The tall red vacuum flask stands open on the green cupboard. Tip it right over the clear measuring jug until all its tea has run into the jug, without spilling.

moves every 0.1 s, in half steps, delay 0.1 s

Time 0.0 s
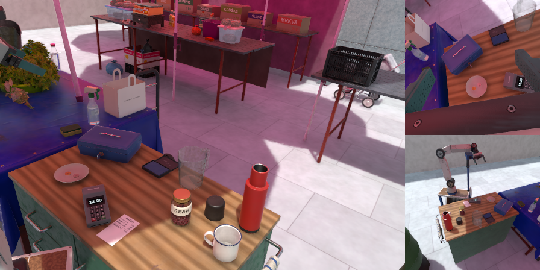C529 R389569465546556569575517436110

hold
R513496500500502500500
R531492501499504498500
R555486506500508497500
R573478510501510494500
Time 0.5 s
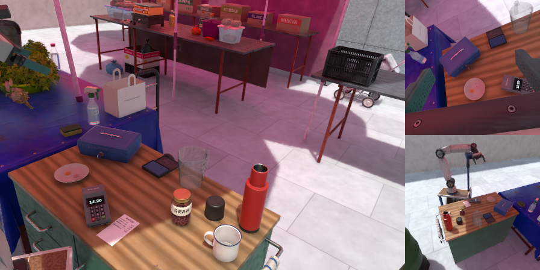C529 R394568465548556567573517434110

R588476511500514493500
R598480511500518493500
R602492513500520493500
R603504510500520493500
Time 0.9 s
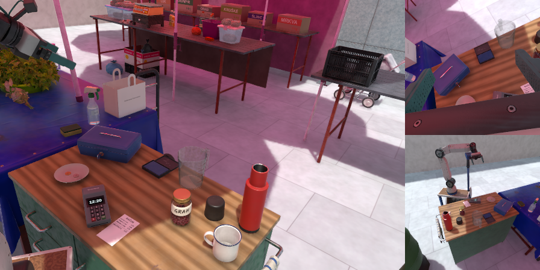C529 R414564467558554561566513426110

R600520507500522490500
R600536502499524488500
R592548498499526488500
R588556494499528488500
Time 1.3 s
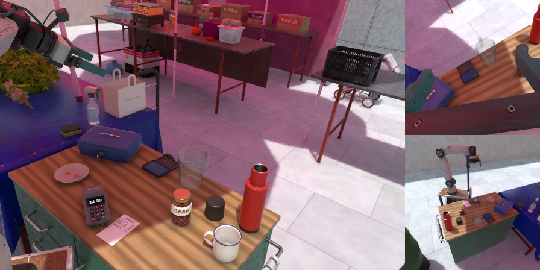C529 R436569468571550550553508416110

R583564490499530488500
R579568485499530488500
R575568483500532487500
R574566482499534486500
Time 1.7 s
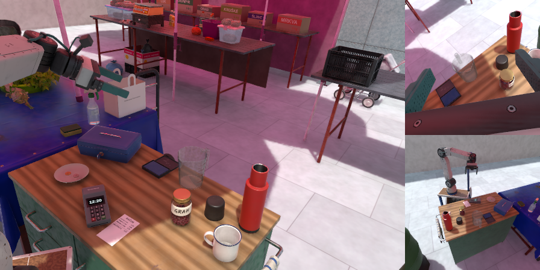C529 R454583464584544532534504406110

R567560482498532487500
R558550484499528488500
R544536489498522491500
R532524493500516493500
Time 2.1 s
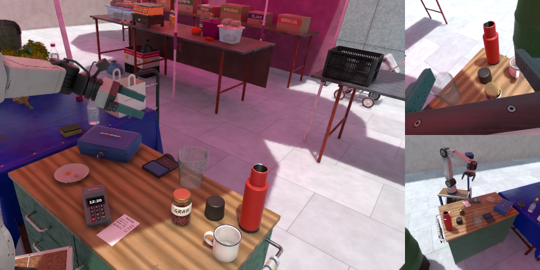C529 R468595461592536512512500401110

R518512494
R506504498
hold
hold
R503502500500502500500
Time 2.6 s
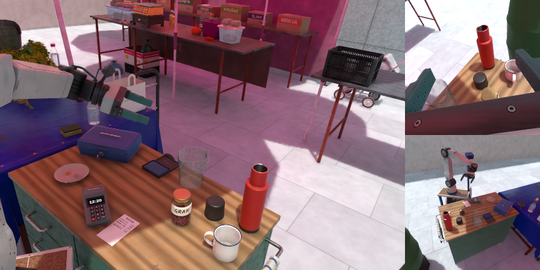C529 R472597460594534507507500400110

R514514502500504500500
R531526504500506500500
R548540507500510500500
R562552508500514500500
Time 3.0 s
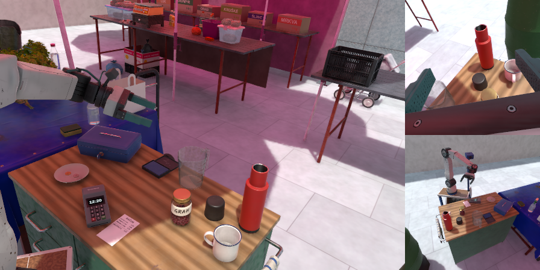C529 R475600460594534504505500400110

R570560510500514500500
R574564512500516500500
R576564510500516500500
R576566510500516500500
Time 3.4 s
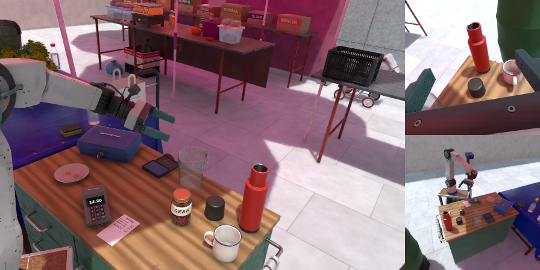C529 R490613462594534494493500400110

R574564509500516500500
R576566510500516500500
R574564509500514500500
R576566510500514500500
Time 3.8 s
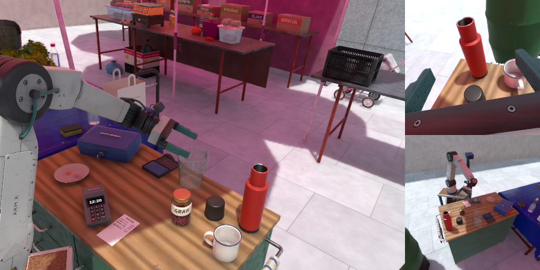C529 R507628463592534482481500402110

R573564510500516500500
R574564512500516500500
R573564510500516500500
R574564509500514500500
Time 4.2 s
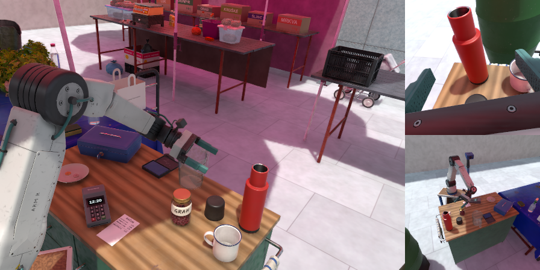C529 R524642465589534471469500405110

R566558505500514500500
R557550502500512500500
R542538499500508500500
R526524495500506500500
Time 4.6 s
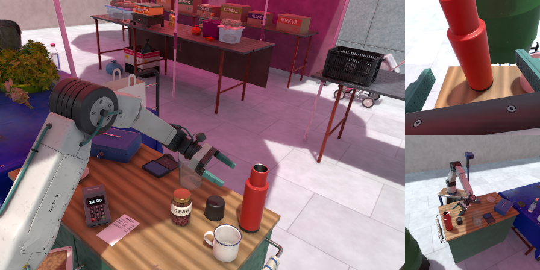C529 R539655466586535461459500409110

R513512498
hold
hold
hold
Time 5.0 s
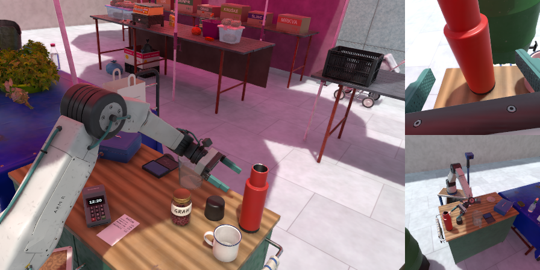C529 R542659465584535459456500410110

R512508493
R529518488
R544528482
R553532480
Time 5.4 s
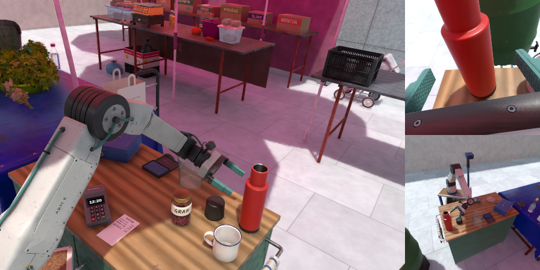C529 R547661463584535459456500410110

R559534475
R559532475
R553524477
R543518480502500499460
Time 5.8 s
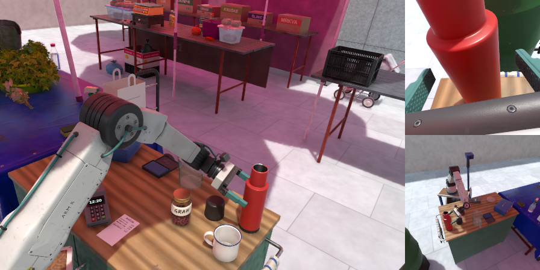C529 R559668458584535459456500410110

R532510486502500499460
R523506490500500500460
R514504495
hold
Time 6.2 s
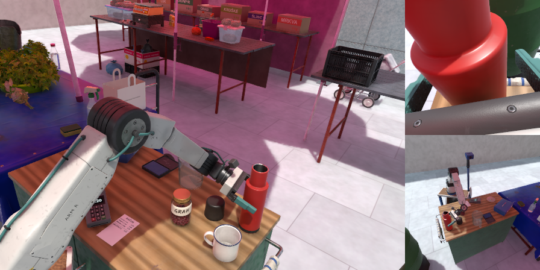C529 R566671454584535459456500410107

R498500501500498500460
R497500500500500500490
R499500498500500500490
R500500500500500500490
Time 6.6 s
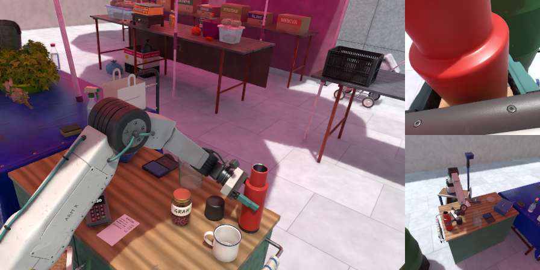C529 R566671454585535459457500410073

hold
hold
hold
hold
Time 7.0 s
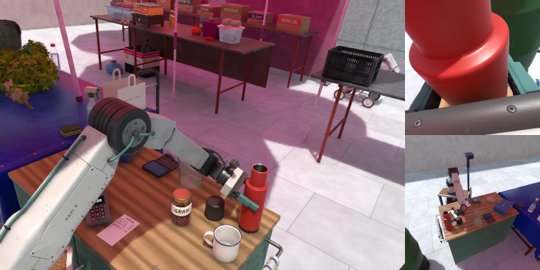C529 R566671454585535459457500410072

R496486508
R492472516
R484460532502500499500
R478460547503500498500
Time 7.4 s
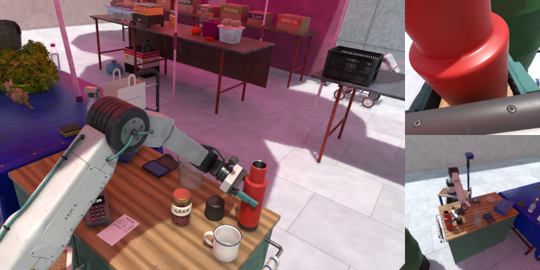C529 R565668457584535459457500410072

R471462565512500493500
R467464575522500489500
R464466582526500488500
R462466586526500488500
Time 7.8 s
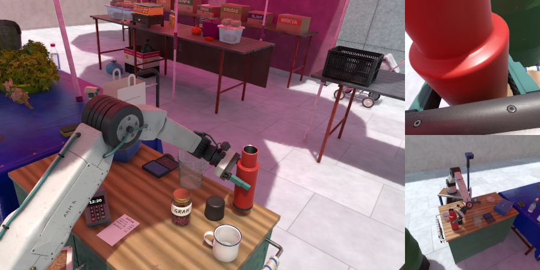C529 R559661472586534463457513411072

R462466589528500487500
R463466591528500487500
R462468589528498487500
R462468589528498487500
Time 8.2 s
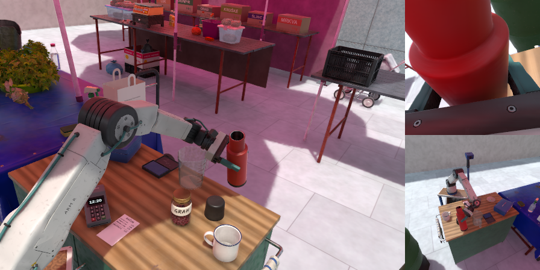C529 R551654492590532470459535416072

R462470589527500489500
R459472589527500489500
R456476588528500487500
R456480588528500487500
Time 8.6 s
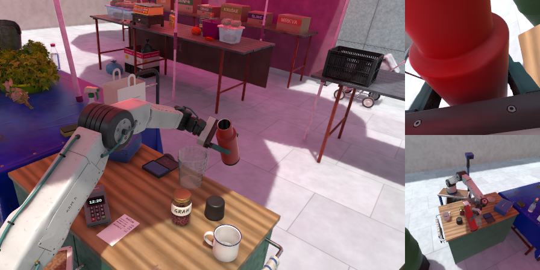C529 R543648512593529476463555425072

R455486587526498488500
R453492583526498488500
R455498577524500489500
R461502567520500490500
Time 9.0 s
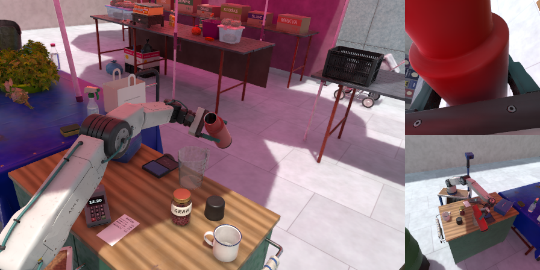C529 R534647531595524481469572437072

R467502555517500492500
R474506545515498494500
R481506532512498493500
R487504520508500494500
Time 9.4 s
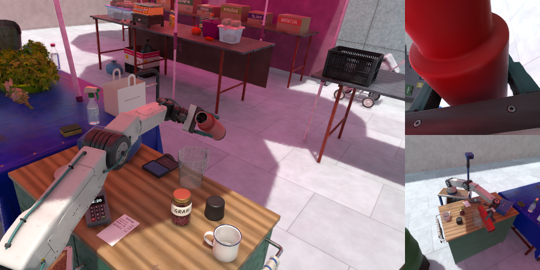C529 R527648543597521484474580446072

R492500509
R497498502
hold
R500496500
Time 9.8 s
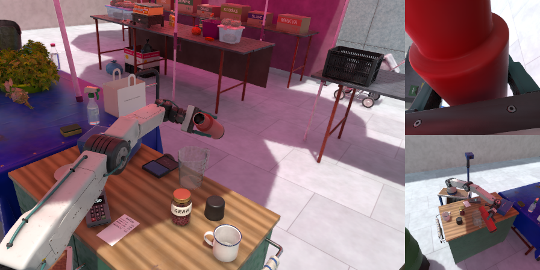C529 R526649545597520484475581448072

hold
R500498500504500499500
R501508502512500496500
R501522504518500491500
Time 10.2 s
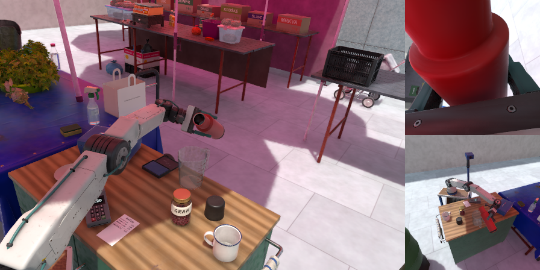C529 R526650545597520485475583449072

R502534506524500489500
R502536506529500488500
R502530506529500488500
R501522504524500489500
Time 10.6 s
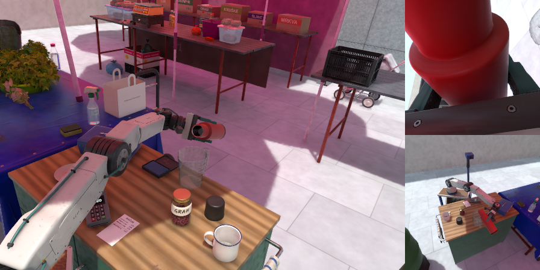C529 R527658546598513488483592465072

R500506500518500491500
R500494500514500495500
R500488500509500496500
R500490500506500498500
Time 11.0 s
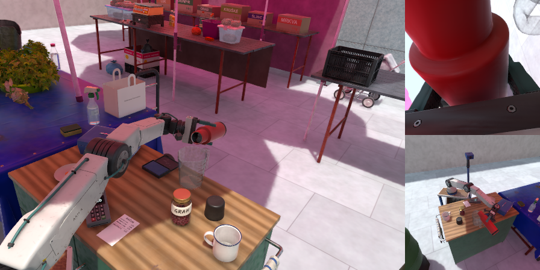C529 R527659547599509489488597477072

R499492498506500498500
hold
R500494500503500498500
R500494500505500496500
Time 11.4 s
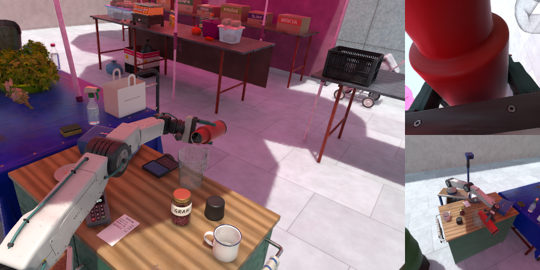C529 R527659547599508489490597479072

R500494500
R499494498504500499500
R499494498506500498500
R500492500
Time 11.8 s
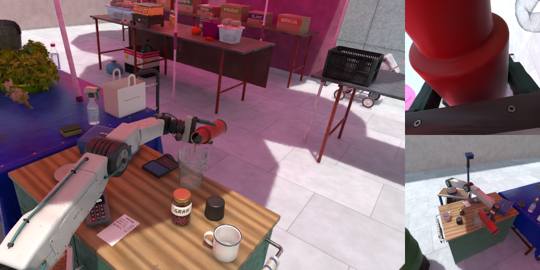C529 R527658547599507490491598481072

R500494500503500498500
R500494500503500498500
R500494500506500498500
R499494498
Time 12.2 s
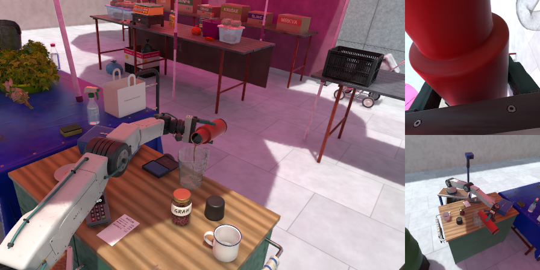C529 R527658547599506490492598483072

R499492498503500498500
R499494498503500498500
R500494500506500498500
R500492500
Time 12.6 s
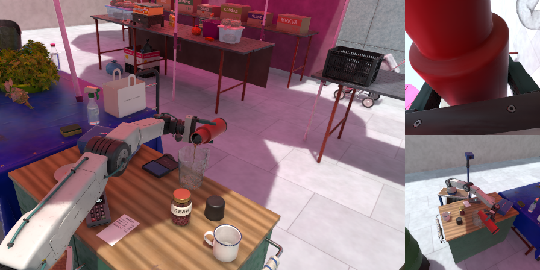C529 R527657547599506490493599485072

R499492498503500498500
R499492498503500498500
R500494500506500498500
R500494500
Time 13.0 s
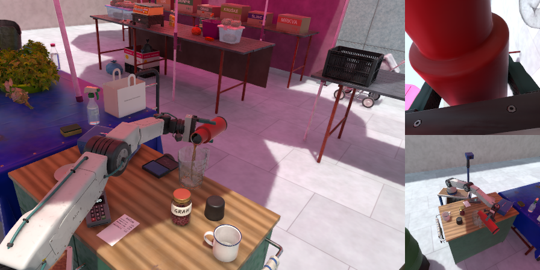C529 R527656547599505490494599487072

R499494498503500498500
R499492498503500498500
R500494500504500499500
R500494500506500498500
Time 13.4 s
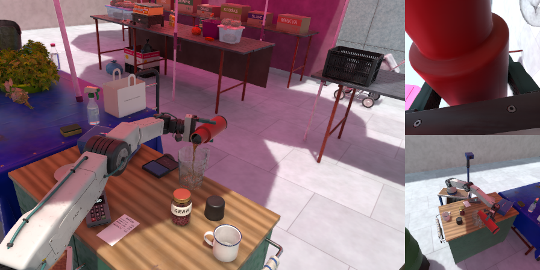C529 R527656547599504490495599489072

R499494498
R499492498503500498500
R499492498503500498500
R500494500503500498500
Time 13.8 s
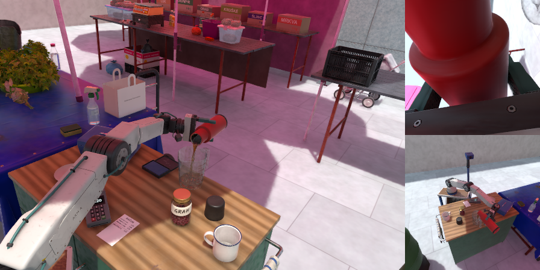C529 R527655547599503490496600491072

R500494500504500499500
R499494498504500499500
R499494498505500496500
R500494500
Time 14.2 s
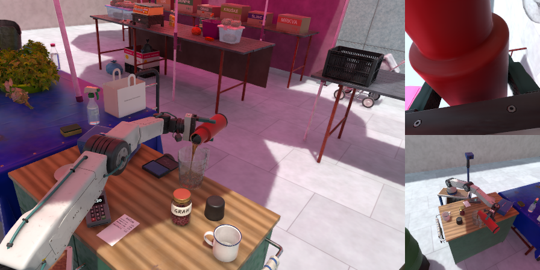C529 R527654547599503490497600493072

R500494500504500499500
R499492498504500499500
R499494498503500498500
R499496498503500498500
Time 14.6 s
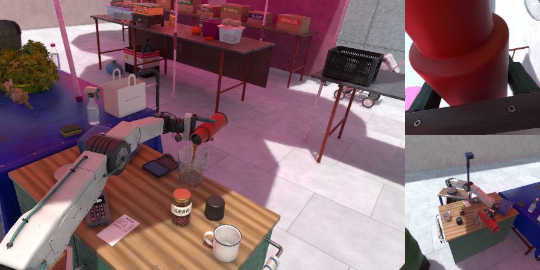C529 R527654547600502490498600495072

R499494498504500499500
R499492498504500499500
R499492498503500498500
R502494499503500498500
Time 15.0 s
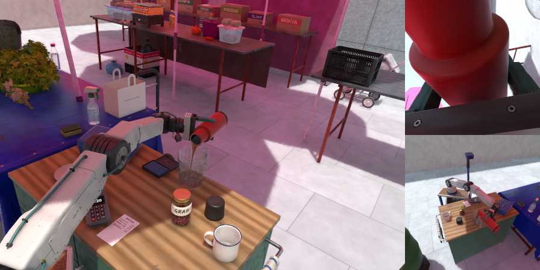C529 R527653546600501490499600497072

R502494499503500498500
R499494498503500498500
R499494498504500499500
R499494498504500499500
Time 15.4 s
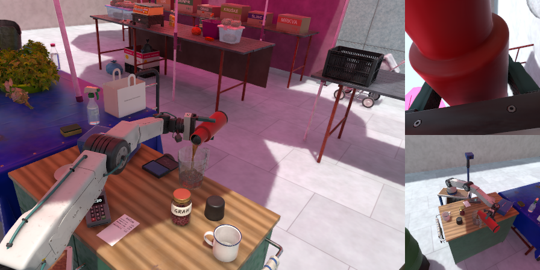C529 R527653546600500490500600499072

R499494498503500498500
R500494500503500498500
R500494500504500499500
R499494498504500499500
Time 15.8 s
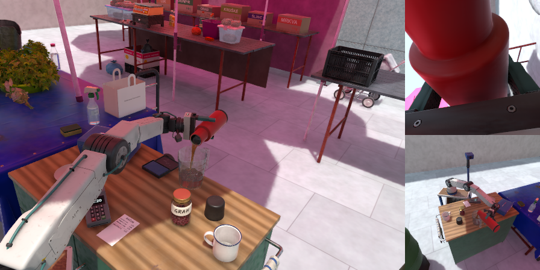C529 R527652546600499490501600501072

R499492498503500498500
R499494498503500498500
hold
hold
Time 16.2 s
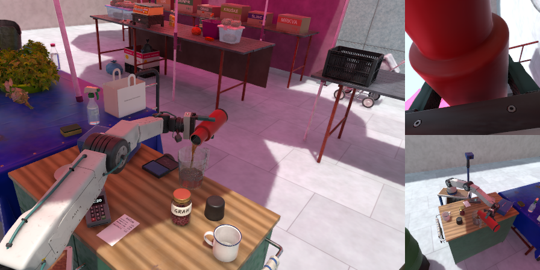C529 R527651546600498490502600504072

hold
hold
hold
hold
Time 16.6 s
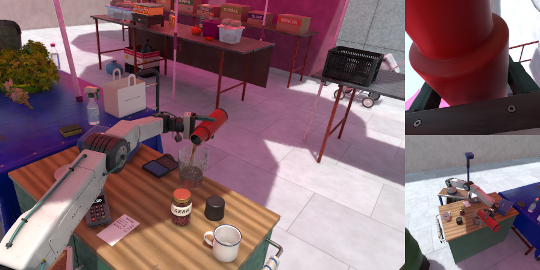C529 R527651546600498490502600504072

R502496499502500499500
R502494499503500498500
R499494498504500499500
R499494498504500499500
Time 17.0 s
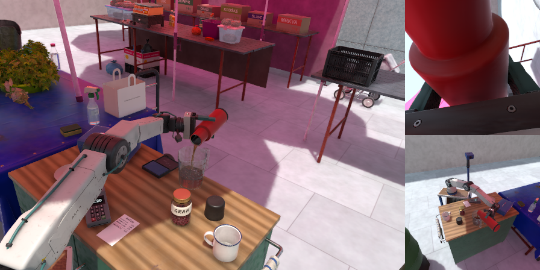C529 R527651546600498490503600505072

R499494498503500498500
R499494498503500498500
R499492498506500498500
R500492497506500498500
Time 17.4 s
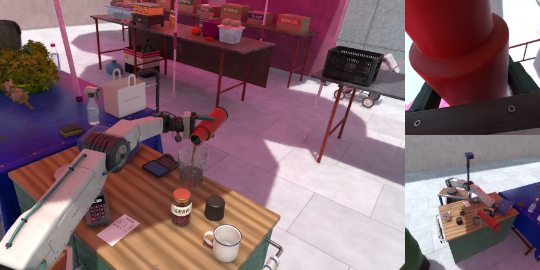C529 R527650546599497490504600507072

R500492497506500498500
R498492497506500498500
R498490497506500498500
R499490498508500497500
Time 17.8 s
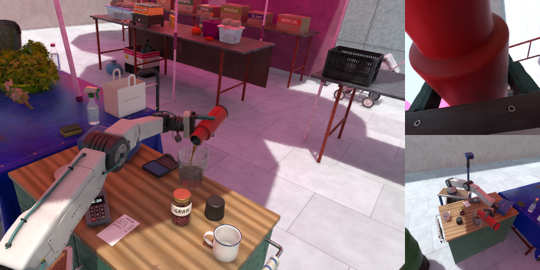C529 R526649545599496490505599512072

R499488496508500497500
R499490496508500497500
R498486494509500496500
R496488495511500494500
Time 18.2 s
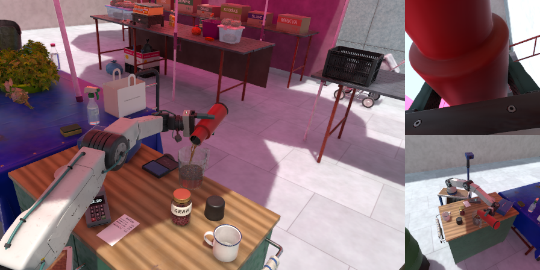C529 R526647545599494490508598517072

R495484494512500493500
R497486492514500495500
R497482490515500494500
R496478488517500492500
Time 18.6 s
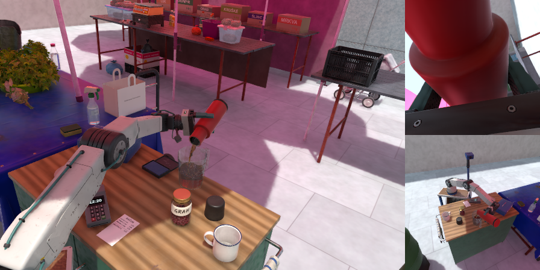C529 R525644543599490489513596527072

R495478486518500491500
R492476483521502491500
R490474480524502489500
R490472477529500488500
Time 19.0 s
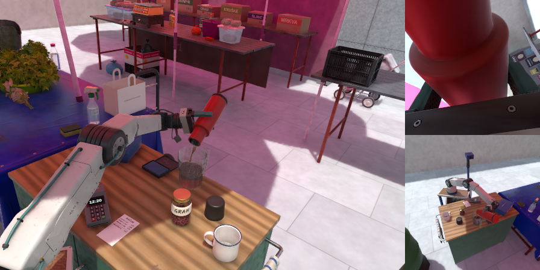C529 R524639540598485487520589540072

R489474476530500487500
R488474474529500488500
R488478474526500488500
R491480474524500489500
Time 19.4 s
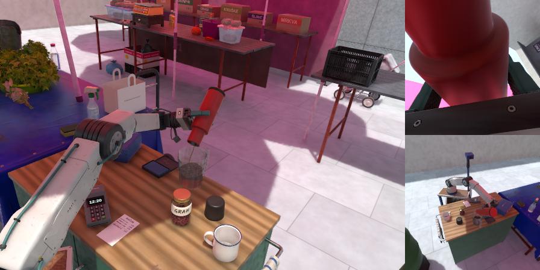C529 R521634535596478483528576559072

R493486480520500490500
R495488486515500494500
R497494492509500496500
R498494494
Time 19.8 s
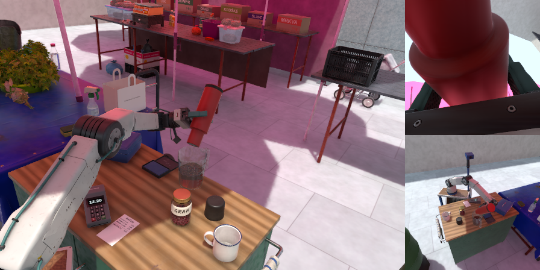C529 R520631531594474480533565568072

R499498496502502499500
hold
R500498500
hold
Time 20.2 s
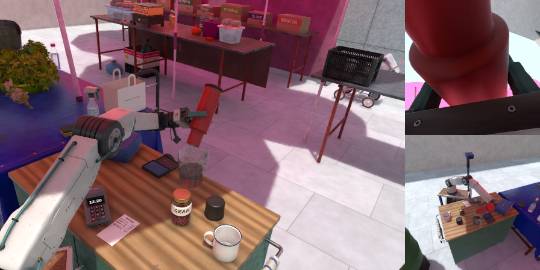C529 R519631530594473479534564569072

hold
hold
hold
hold
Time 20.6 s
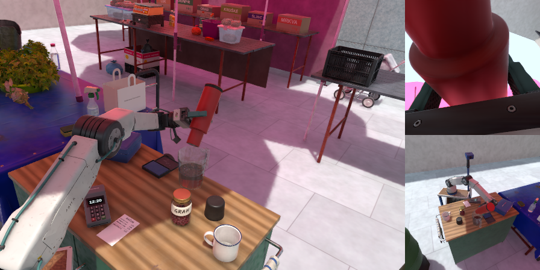C529 R519631530594473479534564569072

hold
hold
hold
R502502506495498504500
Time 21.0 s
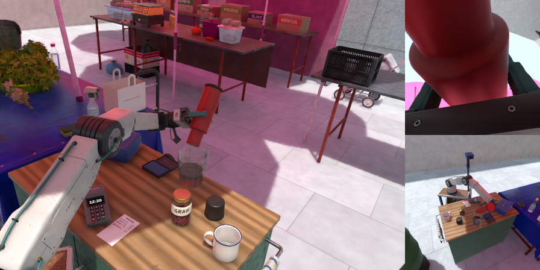C529 R519631530594473479534564569072

R505506514488498507500
R510512520479500509500
R512518526473500511500
R513524528470500513500
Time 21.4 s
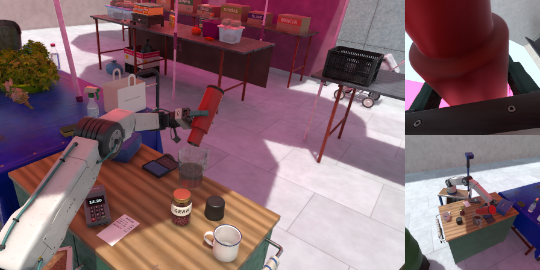C529 R521633534596477482529574560072

R512524529468500514500
R512528529468500514500
R511528524468500514500
R510528523468500514500
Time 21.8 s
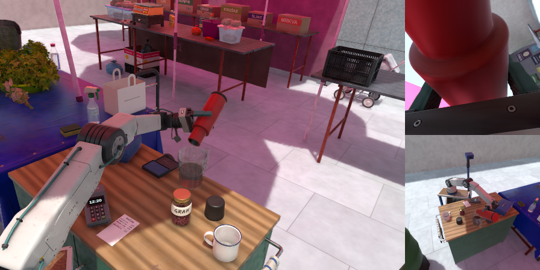C529 R524639540598485487519590540072

R509526521468500514500
R507524520468498514500
R508520517468498514500
R507518512468500514500
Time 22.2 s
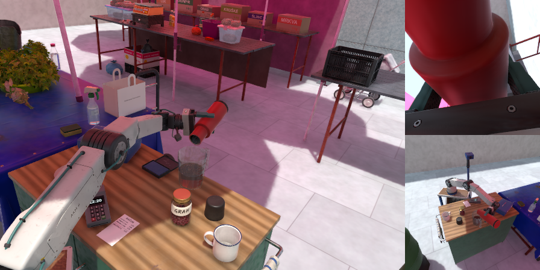C529 R526645545599494490508598516072

R504516509468500514500
R502508506468500514500
R504502502468500514500
R511490484467500513500
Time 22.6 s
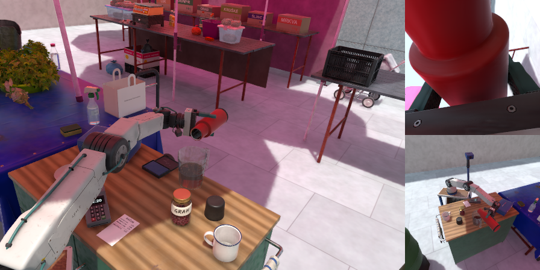C529 R527649547599504490495599491072

R519478466470500513500
R526478448470500513500
R530490440468500514500
R532494436468500514500
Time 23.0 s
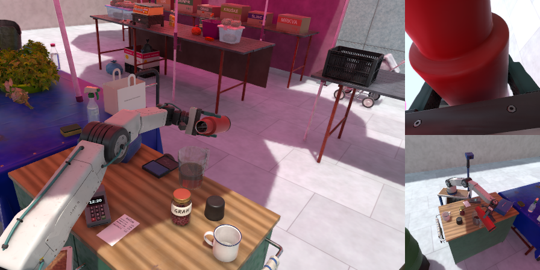C529 R532646538599512488485593467072

R532498433468502514500
R532502433466502515500
R532506433466500515500
R532510430468500514500
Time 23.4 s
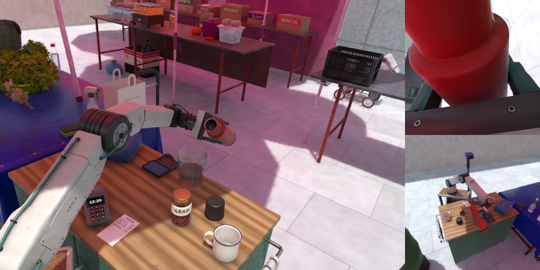C529 R538646524597521484474579444072

R531512429468500514500
R532516426468502514500
R533518425468502514500
R535522423468500514500
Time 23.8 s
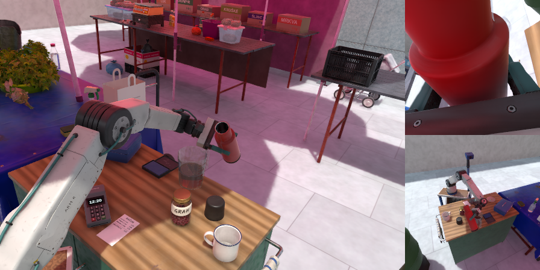C529 R545650507594527478466559427072

R534522422468500514500
R533524417468500514500
R534524416468502514500
R535524413468502514500
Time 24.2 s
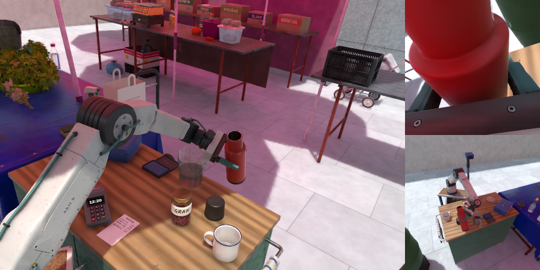C529 R552655489590532471460535415072

R537526409466500515500
R540526407468500514500
R540526410470500513500
R535528421479500509500
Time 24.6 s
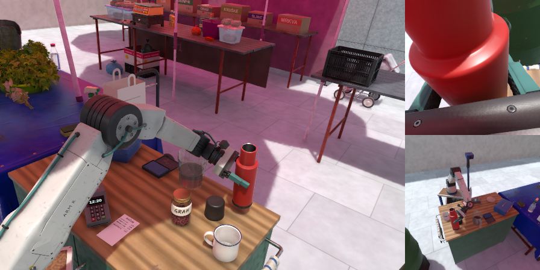C529 R560661469586534462457508410072

R528530434491500504500
R519530453
R513524470
R508522487
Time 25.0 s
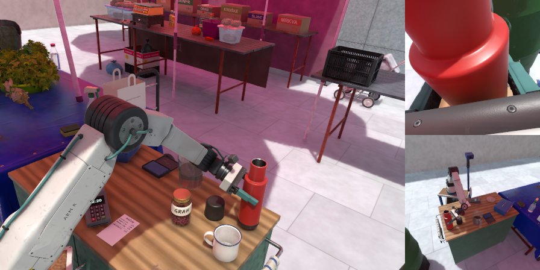C529 R565668456585534460457501409072

R501516494
R499508498
hold
R500500500
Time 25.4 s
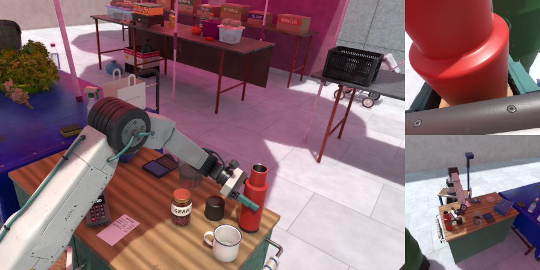C529 R566671454585534460457501410072

hold
R500500500498500501538
hold
hold
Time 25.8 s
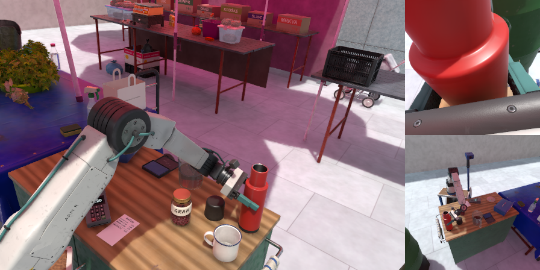C529 R566671455585535460457500410072

hold
hold
hold
R498500501
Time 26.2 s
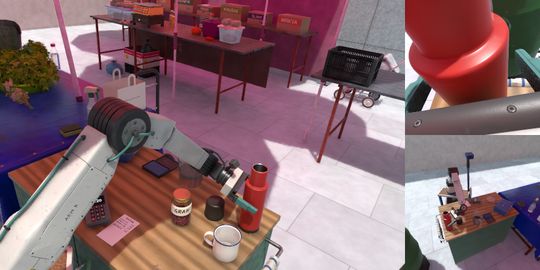C529 R566671454585535460457500410110

R485496506
R468490514
R449480521
R439474526
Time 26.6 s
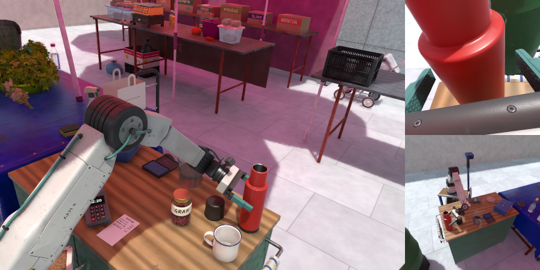C529 R561669457585535460457500409110

R430462530
R429456532500502500500
R429448532
R433450528
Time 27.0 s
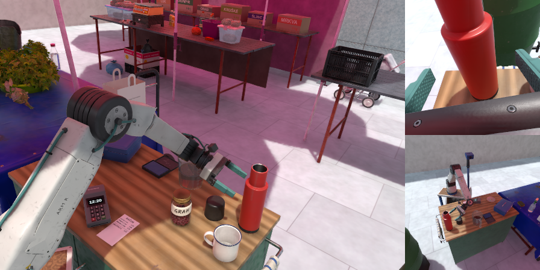C529 R546661464585534459457500410110

R441450525
R453456521
R466466515
R477478510
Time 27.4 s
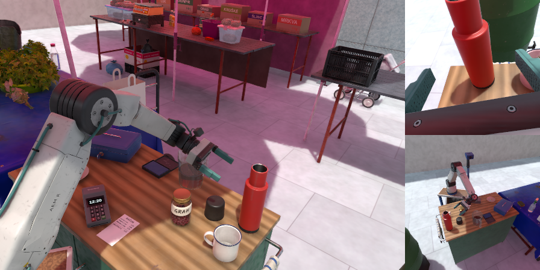C529 R534651470585535459457500410110

R488488504
hold
hold
hold
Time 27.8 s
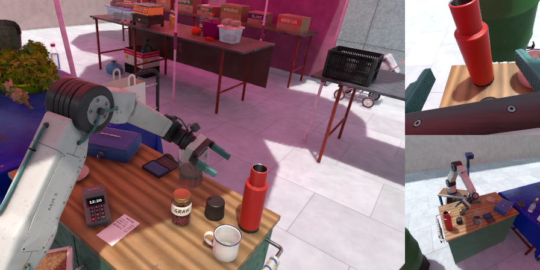C529 R532648471585534459457500410110

hold
hold
hold
hold
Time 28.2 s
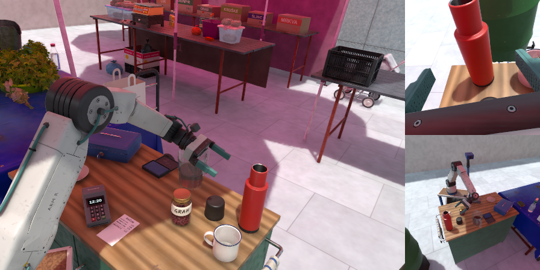C529 R532648471585534459457500410110

hold
hold
hold
hold
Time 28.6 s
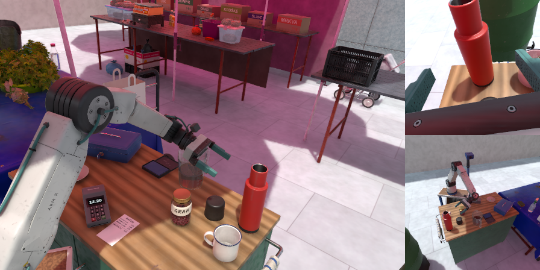C529 R532648471585534459457500410110

hold
hold
hold
hold
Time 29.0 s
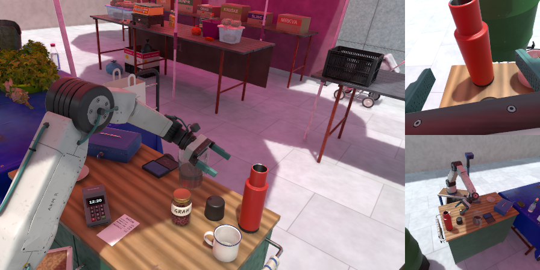C529 R532648471585534459457500410110

done
